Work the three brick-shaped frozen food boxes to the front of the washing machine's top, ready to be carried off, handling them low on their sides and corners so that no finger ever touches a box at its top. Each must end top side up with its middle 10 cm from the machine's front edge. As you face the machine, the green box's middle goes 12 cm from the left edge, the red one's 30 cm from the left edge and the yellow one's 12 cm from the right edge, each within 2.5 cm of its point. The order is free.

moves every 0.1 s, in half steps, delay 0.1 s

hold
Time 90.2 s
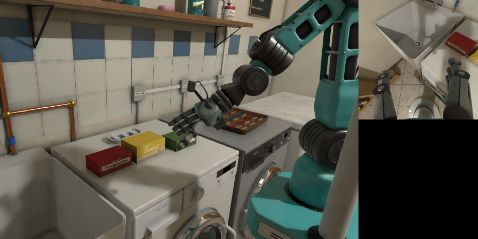C519 R499560402426566490489503599106t500436622i519562623m500562623r481562623

Rt500497499i500503499m500503499r500503499
Rt500489494i500512494m500512494r500512494
Rt500479485i500522486m500522486r500522486
Rt500475480i500526481m500526481r500526481
Rt500479481i500520483m500520483r500520483
hold
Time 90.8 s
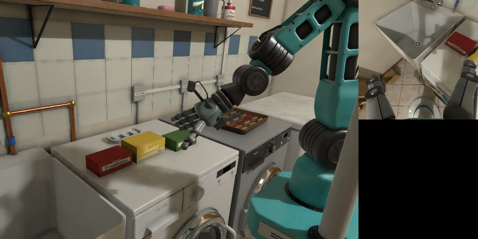C519 R499560402426566490489503599106t500413605i519589606m500589606r481589606

hold
hold
Ri500498502m500498502r500498502
Ri500489510m500489510r500489510
Ri500485513m500485513r500485513
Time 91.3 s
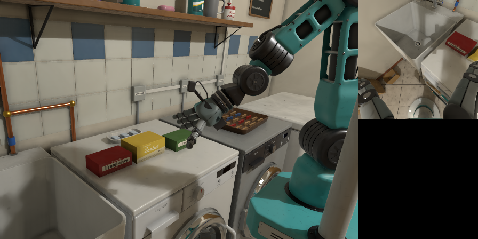C519 R499560402426566490489503599106t500407599i519587608m500587608r481587608

Ri500489509m500489509r500489509
Ri500489508m500489508r500489508
Ri500482510m500482510r500482510
Ri500482509m500482509r500482509
Ri500481508m500481508r500481508
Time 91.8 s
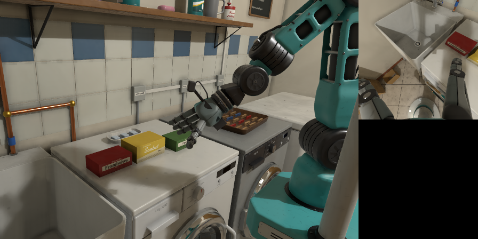C519 R499560402426566490489503599106t500407599i519562625m500562625r481562625

Ri500481506m500481506r500481506
Ri500480505m500480505r500480505
Ri500480503m500480503r500480503
Ri500481502m500481502r500481502
Ri500484500m500484500r500484500
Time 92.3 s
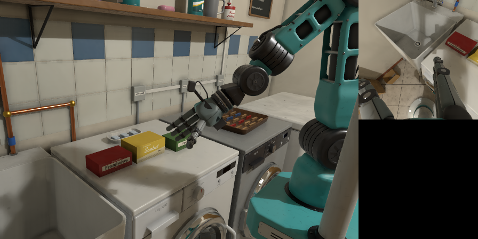C519 R499560402426566490489503599106t500407598i519532632m500532632r481532632

R497502504i500487499m500487499r500487499
R489506522502500498500i500491499m500491499r500491499
R476512546505498497500i500491498m500491498r500491498
R465518570509496494500i500491498m500491498r500491498
R455522587512496492500i500492498m500492498r500492498
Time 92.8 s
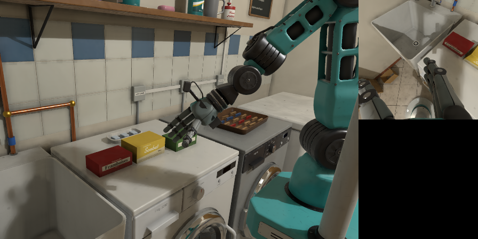C519 R495562410428568491488500599093t500407598i519514631m500514631r481514631

R452522592512496490500i500493497m500493497r500493497
R452524594514494491500i500494497m500494497r500494497
R453524596514494491500i500495497m500495497r500495497
R454524594514496491500i500494497m500494497r500494497
R452522594516496491500i500494496m500494496r500494496
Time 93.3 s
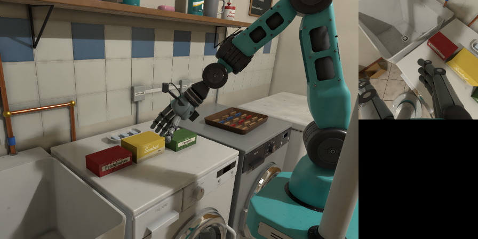C519 R483569435434575497483489598083t500407598i519505626m500505626r481505626

R452522594516494491500i500495496m500495496r500495496
R451522596516494491500i500495496m500495496r500495496
R454522594514496491500i500495496m500495496r500495496
R452522594517496489500i500495496m500495496r500495496
R452522594517494489500i500496495m500496495r500496495
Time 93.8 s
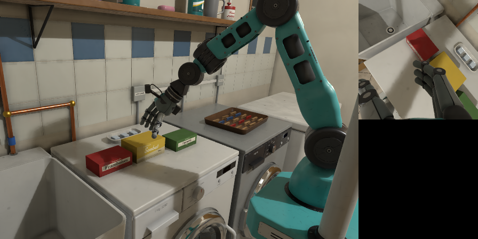C519 R472574458440580504478479595076t500407598i519497621m500497621r481497621

R452522594517494489500i500496496m500496496r500496496
R454524594516496491500i500496495m500496495r500496495
R452524592516496491500i500496495m500496495r500496495
R452524592516494491500i500497495m500497495r500497495
R452522594514494491500i500497495m500497495r500497495
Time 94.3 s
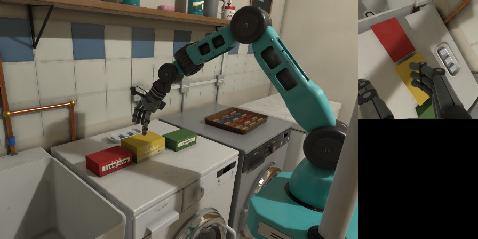C519 R458581485448585514469467589069t500407598i519490612m500490612r481490612

R452522594514496491500i500497495m500497495r500497495
R452524594514496491500i500498495m500498495r500498495
R452526594514496491500i500498495m500498495r500498495
R451526596514496493500i500498495m500498495r500498495
R450524592513496495500i500498495m500498495r500498495
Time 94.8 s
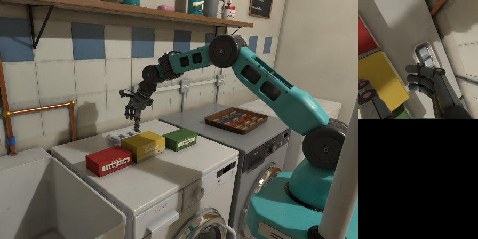C519 R446587509455587522463460584065t500407598i519486604m500486604r481486604

R456520581509496496500i500499494m500499494r500499494
R466514562507498497500i500499494m500499494r500499494
R480506535
R491500512
hold
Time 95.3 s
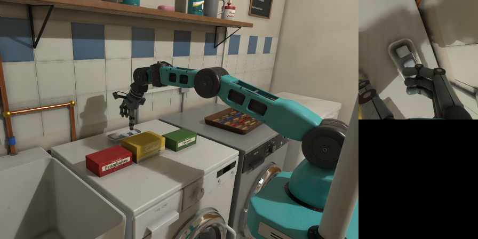C519 R439590522457587525460457581064t500407598i519485597m500485597r481485597

hold
R500520498
R503542496
R505562497
R507570495
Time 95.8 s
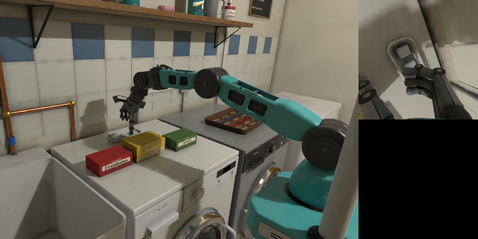C519 R440596522457587525460457581063t500406598i519485597m500485597r481485597

R510566492
R515550487
R523530480
R530514474500498498500
R540506467498498498500
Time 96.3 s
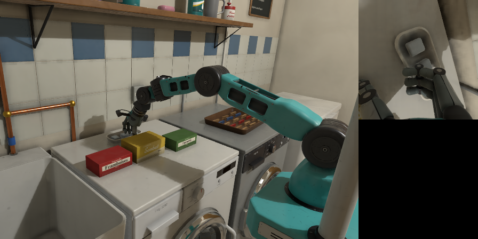C519 R444609518457587526460456581063t500407600i519485597m500485597r481485597

R547506461
R552502458496500497500
R552502456
R552502458497498495500
R552502458497498495500
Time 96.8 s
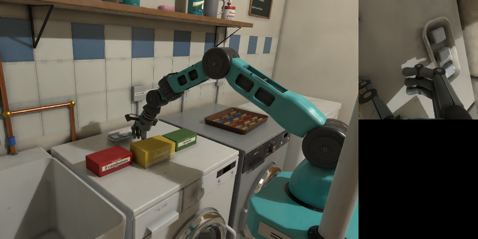C519 R457610508459588523458459581062t500408600i519485597m500485597r481485597

R550504457497500495500
R550504457496500497500
R542502464496500497500
R532500472
R518500483
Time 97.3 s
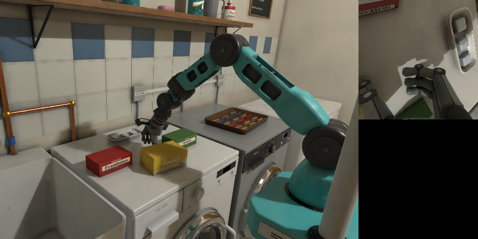C519 R468611498461589522457461582062t500408600i519485597m500485597r481485597

hold
hold
hold
R484484501500494498500
R467466499505490497500
R453448490507482497500
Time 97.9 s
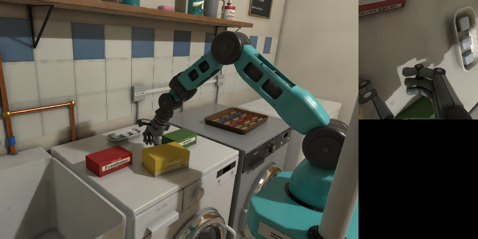C519 R467609497461590521455462581063t500407599i519485597m500485597r481485597

R448436477511476498500
R451434463513470497500
R458440448515466495500
R468454440515466495500
R471462433515464497500
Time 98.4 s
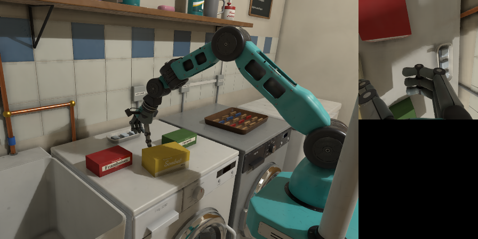C519 R455594488459589521436456563063t500407599i519485597m500485597r481485597

R479476426515464495500
R482484423515464495500
R484494419515464495500
R486502419515464495500
R488512420515464495500
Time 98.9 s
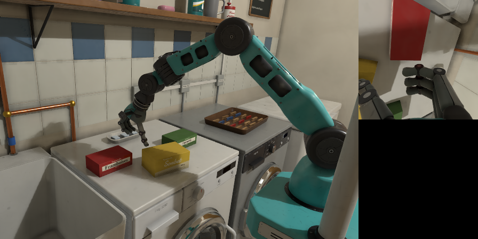C519 R450589469456588519419452532063t500407599i519485597m500485597r481485597

R490522420515464495500
R491532425515464495500
R493542429515464495500
R495556438515464495500
R498566451513466497500
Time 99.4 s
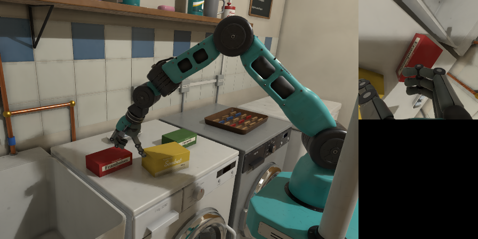C519 R447597449454587517411454497063t500407599i519485597m500485597r481485597

R501566474511472496500
R504554493509480498500
R504534501504488499500
hold
hold
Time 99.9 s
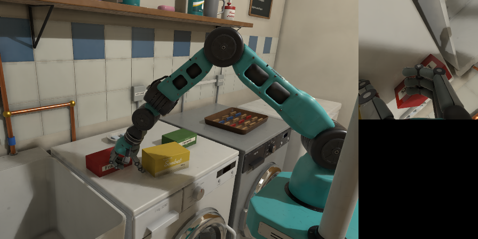C519 R448610444453587515413457477063t500407599i519485597m500485597r481485597

hold
R505500505
R512500511
R523500517500500498500
R534502523503500496500
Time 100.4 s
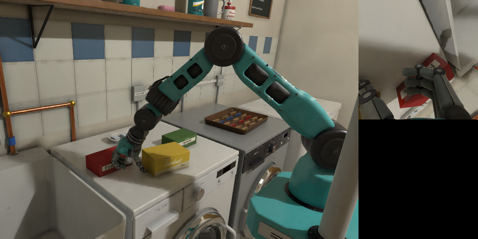C519 R450610446453587515413457477063t500407599i519485597m500485597r481485597

R547504530503500495500
R554506536505502495500
R557508539506500493500
R555508538506500493500
R555506540504500493500
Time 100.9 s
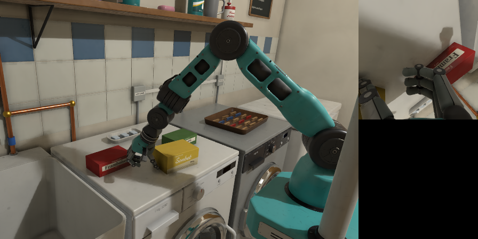C519 R463611455458589519410462476062t500408600i519485597m500485597r481485597

R551506539504500493500
R546506536504500493500
R535504528503500495500
R519502516
hold
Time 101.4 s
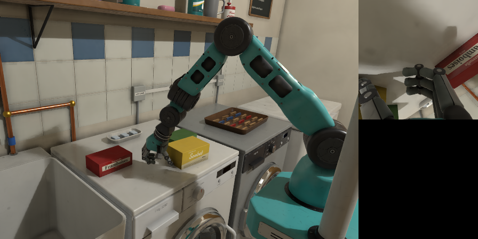C519 R473613463462590521409467476062t500408600i519485597m500485597r481485597

R500500500
hold
R502500500
R514500511502500500500
R528500524502502498500
R541502539502506498500
R545502546505508497500
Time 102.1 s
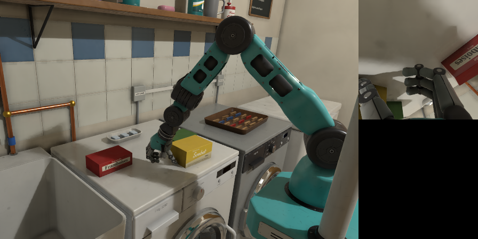C519 R478613467463590523408468477062t500408600i519485597m500485597r481485597

R550502553505508497500
R546502553505506497500
R547502557503508496500
R541500556504508499500
R534500550504506499500
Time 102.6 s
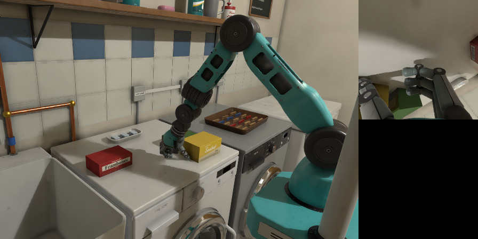C519 R490613481467590529406471483063t500407600i519485597m500485597r481485597

R527502538502504498500
R516502522
hold
R500500500
hold
R500496498
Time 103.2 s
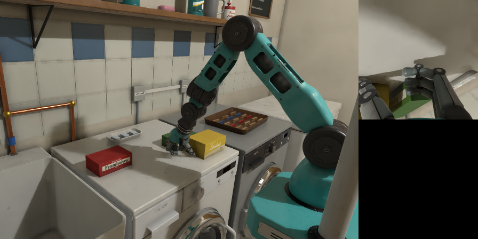C519 R494613487468590531405471485063t500407599i519485597m500485597r481485597

R510482482500504500500
R517462467497510504500
R518440465494520507500
R511428476492528511500
R500430500491534512500
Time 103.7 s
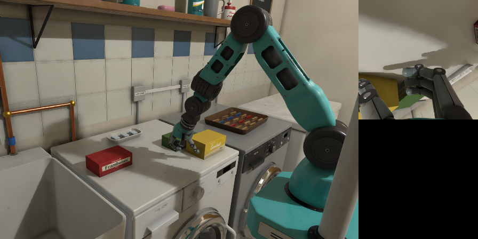C519 R497602480468589532406467498063t500407599i519485597m500485597r481485597

R492444527489536514500
R487456550489536514500
R487464563489536514500
R489472569491536514500
R495478574491536514500
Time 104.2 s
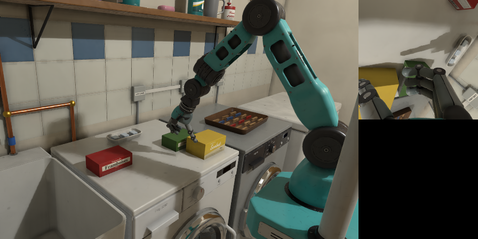C519 R495591493467588534415456531063t500407599i519485597m500485597r481485597

R498482577491536512500
R503486582489536512500
R509490582489536514500
R517492583491536514500
R521496584491536514500
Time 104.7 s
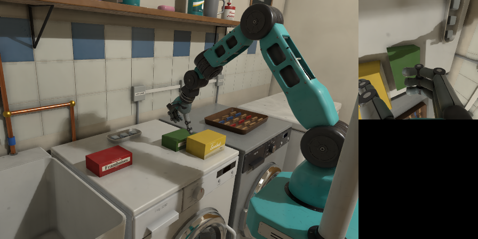C519 R497587514468587536436452560063t500407599i519485597m500485597r481485597

R525498585491536514500
R533504587491536514500
R537506587491536514500
R540512592491536514500
R541516597491534514500
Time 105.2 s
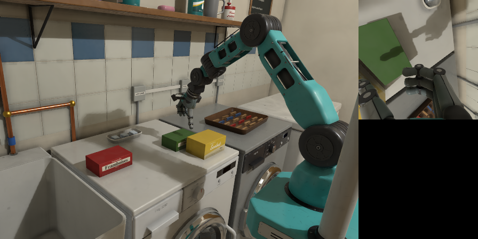C519 R506588537469587539465452580063t500407599i519485597m500485597r481485597

R536524600491532512500
R530528600492530511500
R516528589494524509500
R506522569497516505500
R500514539
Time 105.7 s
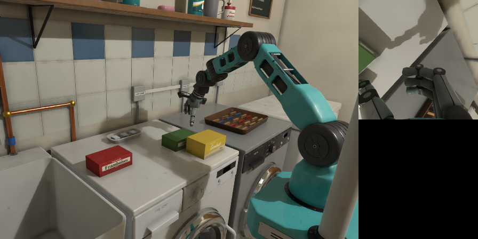C519 R512594560471587540489455589063t500407599i519485597m500485597r481485597

R501506515500502502500
hold
hold
hold
hold
R498520498
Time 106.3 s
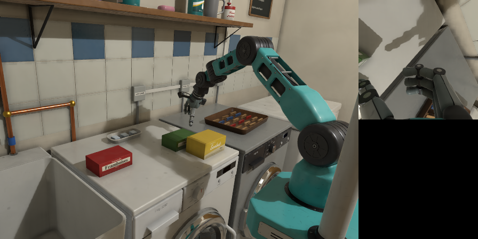C519 R512595562470587540490455589063t500407599i519485597m500485597r481485597

R497542495
R493558492
R492558490
R485546485
R478528477
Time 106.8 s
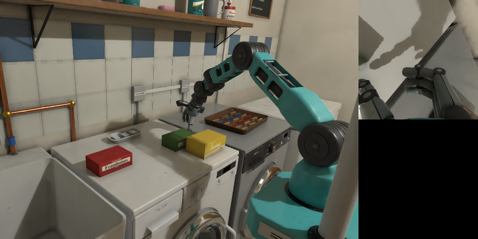C519 R511607560470587540490456589063t500407599i519485597m500485597r481485597

R469512471500498500500
R460506465498496502500
R455502460497496504500
R454504456497496504500
R453504451497496504500
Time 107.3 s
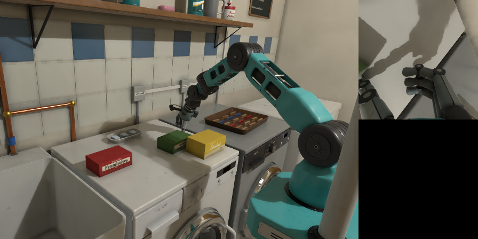C519 R500610550468587538488456589063t500407599i519485597m500485597r481485597

R453502449497494504500
R458500446497494504500
R461502445498496502500
R463502443496496501500
R465502444495496503500
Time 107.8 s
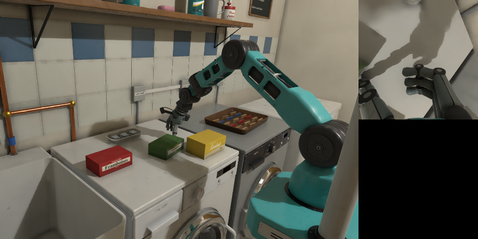C519 R489610536464587534485459590063t500407599i519485597m500485597r481485597

R467502442497494504500
R470502440497494504500
R476502450497496504500
R482502461498498502500
R490502478
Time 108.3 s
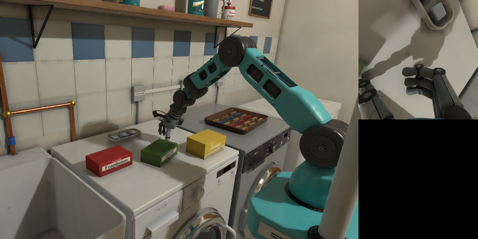C519 R482611523460587531482460590063t500407599i519485597m500485597r481485597

hold
hold
R491500486498498502500
R480502471
R469502455497496504500
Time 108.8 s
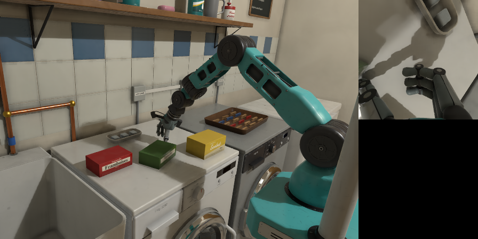C519 R480611520460587529481461590063t500407599i519485597m500485597r481485597

R464502445495496503500
R466502438495494503500
R469502436496494501500
R473502435496496501500
R476502431495496503500
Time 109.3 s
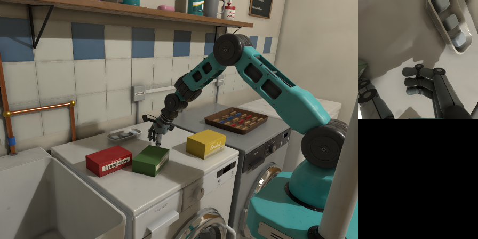C519 R471612504457587524478464591062t500408600i519485597m500485597r481485597

R481502433495494503500
R486502430495494503500
R488502430495494503500
R490502432495496503500
R492502443496496501500
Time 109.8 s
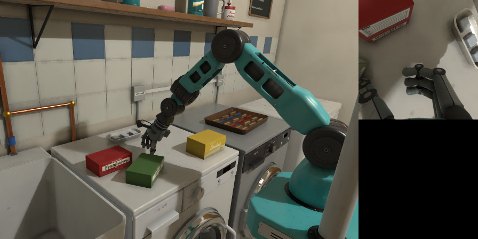C519 R467612486453586518474466591062t500408600i519485597m500485597r481485597

R493502454496496501500
R495500474
hold
hold
hold
R522484501502498498500
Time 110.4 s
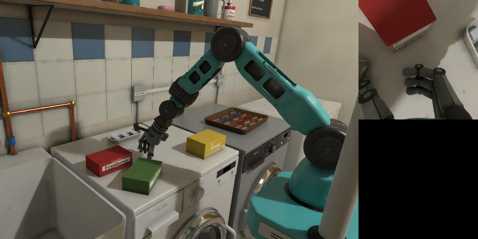C519 R466612480452586516472468591063t500407600i519485597m500485597r481485597

R545464501506494499500
R557440502513486499500
R549432498517478497500
R524432491521474496500
R490446481522472494500
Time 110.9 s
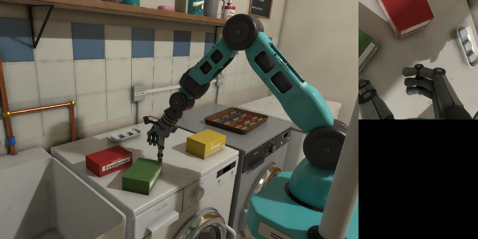C519 R475602480451585518464461585063t500407599i519485597m500485597r481485597

R459458473524470495500
R443466472526470495500
R431474467525470497500
R424480464523470497500
R417484458523470497500
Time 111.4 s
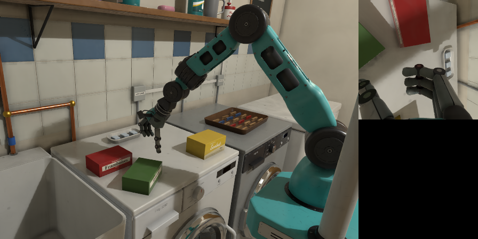C519 R464590472449583524441446560063t500407599i519485597m500485597r481485597

R415488456525470497500
R416488452525470497500
R418492452525470497500
R419494450525470497500
R420496451523470497500
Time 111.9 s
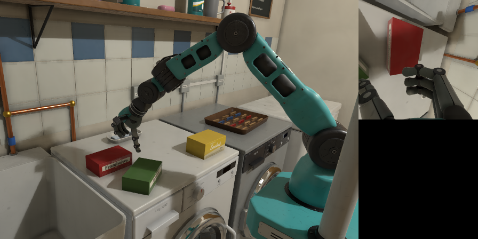C519 R442587461445579527426438528063t500407599i519485597m500485597r481485597

R421496447523470497500
R425500447525470497500
R428502446525470497500
R429504448525470497500
R431506451525472497500
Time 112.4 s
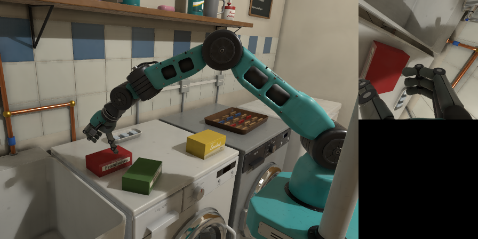C519 R422587447440575529421439494063t500407599i519485597m500485597r481485597

R430510453525470497500
R429516460523470497500
R427520470523472497500
R430526481519476498500
R440526493515482499500
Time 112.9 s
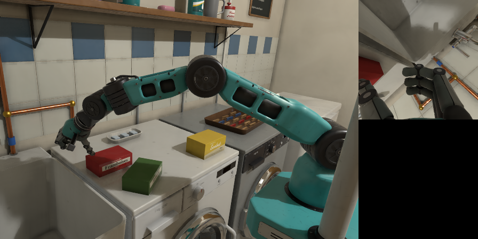C519 R403590437435571528425447461063t500407599i519485597m500485597r481485597

R465516501508490500500
R486506499
hold
hold
R502522502
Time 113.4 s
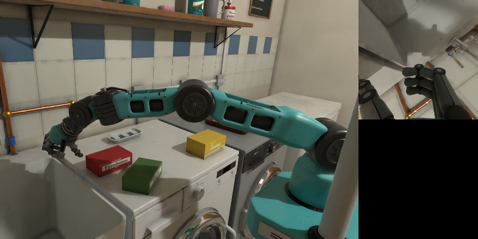C519 R397593436434570528427449454063t500407599i519485597m500485597r481485597

R504544503
R507560508
R508558512
R513544523
R518524532498504500500
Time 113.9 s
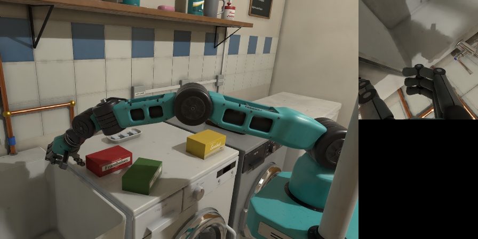C519 R398605438434570528427449454063t500407599i519485597m500485597r481485597

R517506546494508499500
R515502556493512496500
R519500567493514494500
R522500568491514494500
R526500571491516496500
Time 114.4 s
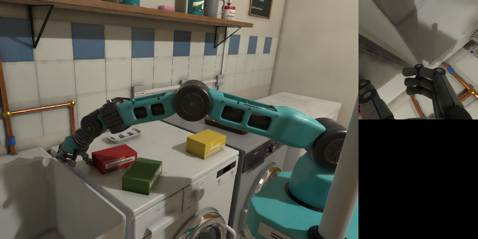C519 R403607452438573530422449464063t500407599i519485597m500485597r481485597

R529500565491516496500
R533502564491516494500
R535502565491516494500
R540502564491516496500
R543502558491516496500
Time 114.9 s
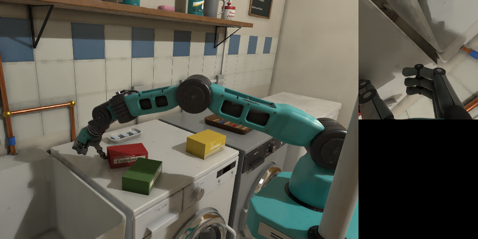C519 R411607469446578532416450480063t500407599i519485597m500485597r481485597

R546502555491516496500
R547502551491516494500
R544502544493514494500
R534502534495512497500
R519500518
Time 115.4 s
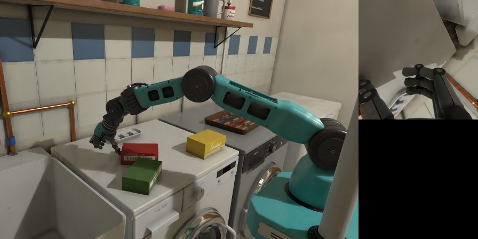C519 R423608482453582532413452496063t500407599i519485597m500485597r481485597

hold
R502500500
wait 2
R497498493
R494498489
R504496491498502500500
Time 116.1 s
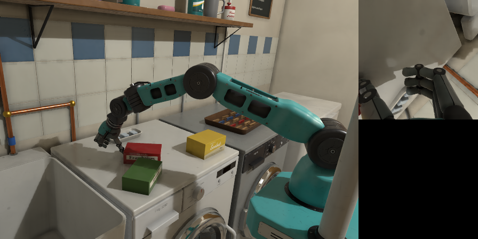C519 R424608483454582533412452497063t500407599i519485597m500485597r481485597

R520498500496506499500
R538496514494514501500
R550498527489520502500
R558498537487524501500
R560498537487524501500
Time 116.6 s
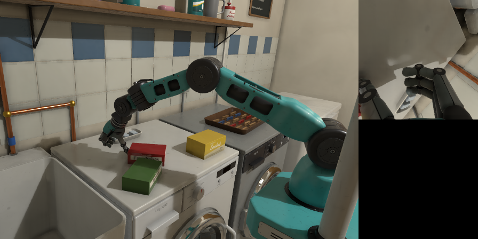C519 R432607486456584533413451510063t500407599i519485597m500485597r481485597

R562500536487524501500
R563500532487524501500
R566500528487524501500
R566500526489524502500
R566502524487524501500
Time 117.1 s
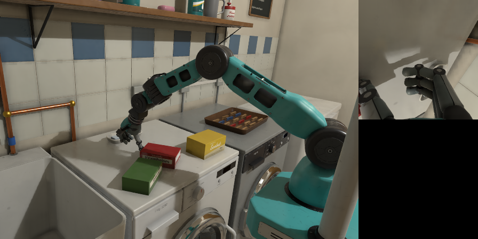C519 R447607494461586532418452531063t500407600i519485597m500485597r481485597

R567502522487524501500
R569502521487524501500
R568502516488524499500
R559502512490520500500
R544502505492516500500
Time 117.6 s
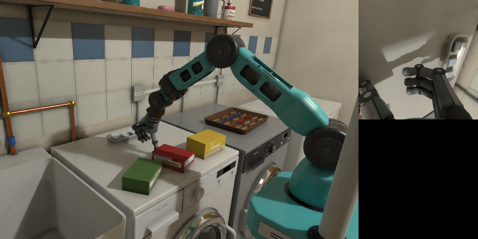C519 R465608499466589531429455553063t500407600i519485597m500485597r481485597

R526502503
R510502500
hold
R500500500
R498496502t500517515i500518518m500518518r500518518
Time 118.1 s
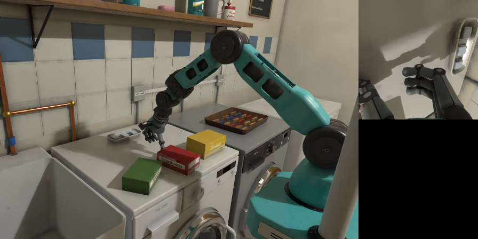C519 R471608500468590530433457560063t500407600i519485597m500485597r481485597

R493478505500500500500t500542525i500572527m500572527r500572527
R488456508t500532521i500568523m500568523r500568523
R493432505t500514509i500560504m500560504r500560504
R502418500t500496499i500532493m500532493r500532493
R514410493t500490495i500521492m500521492r500521492
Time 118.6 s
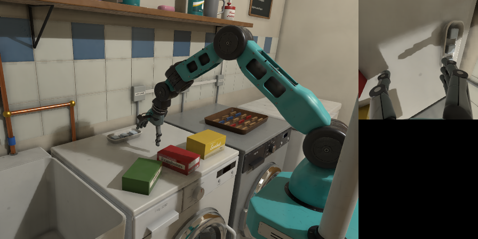C519 R469596501468590530433456560106t500434621i519560623m500560623r481560623

R526412485t500488493i500516492m500516492r500516492
R533416478t500488491i500514491m500514491r500514491
R534420476t500487490i500513491m500513491r500513491
R529432478t500487489i500513491m500513491r500513491
R524448483t500487489i500512491m500512491r500512491
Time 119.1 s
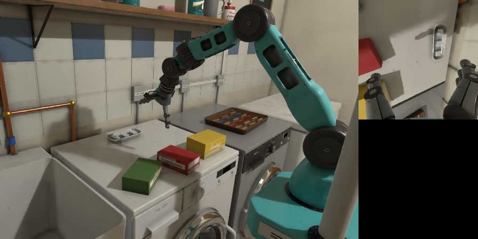C519 R477574496468590530433456560106t500418610i519583611m500583611r481583611

R514472491t500489489i500511490m500511490r500511490
R507490497
Rt500495495
hold
hold
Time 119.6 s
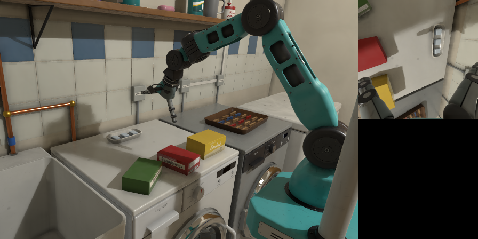C519 R479571495468590530433457560106t500408600i519593602m500593602r481593601

hold
hold
hold
hold
hold
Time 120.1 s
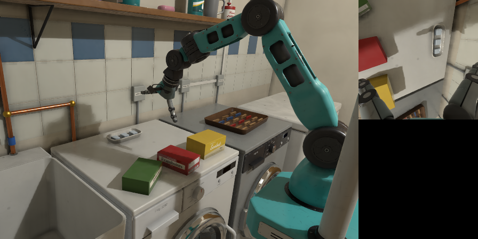C519 R479571495468590530433457560106t500407599i519593602m500593602r481593601

done
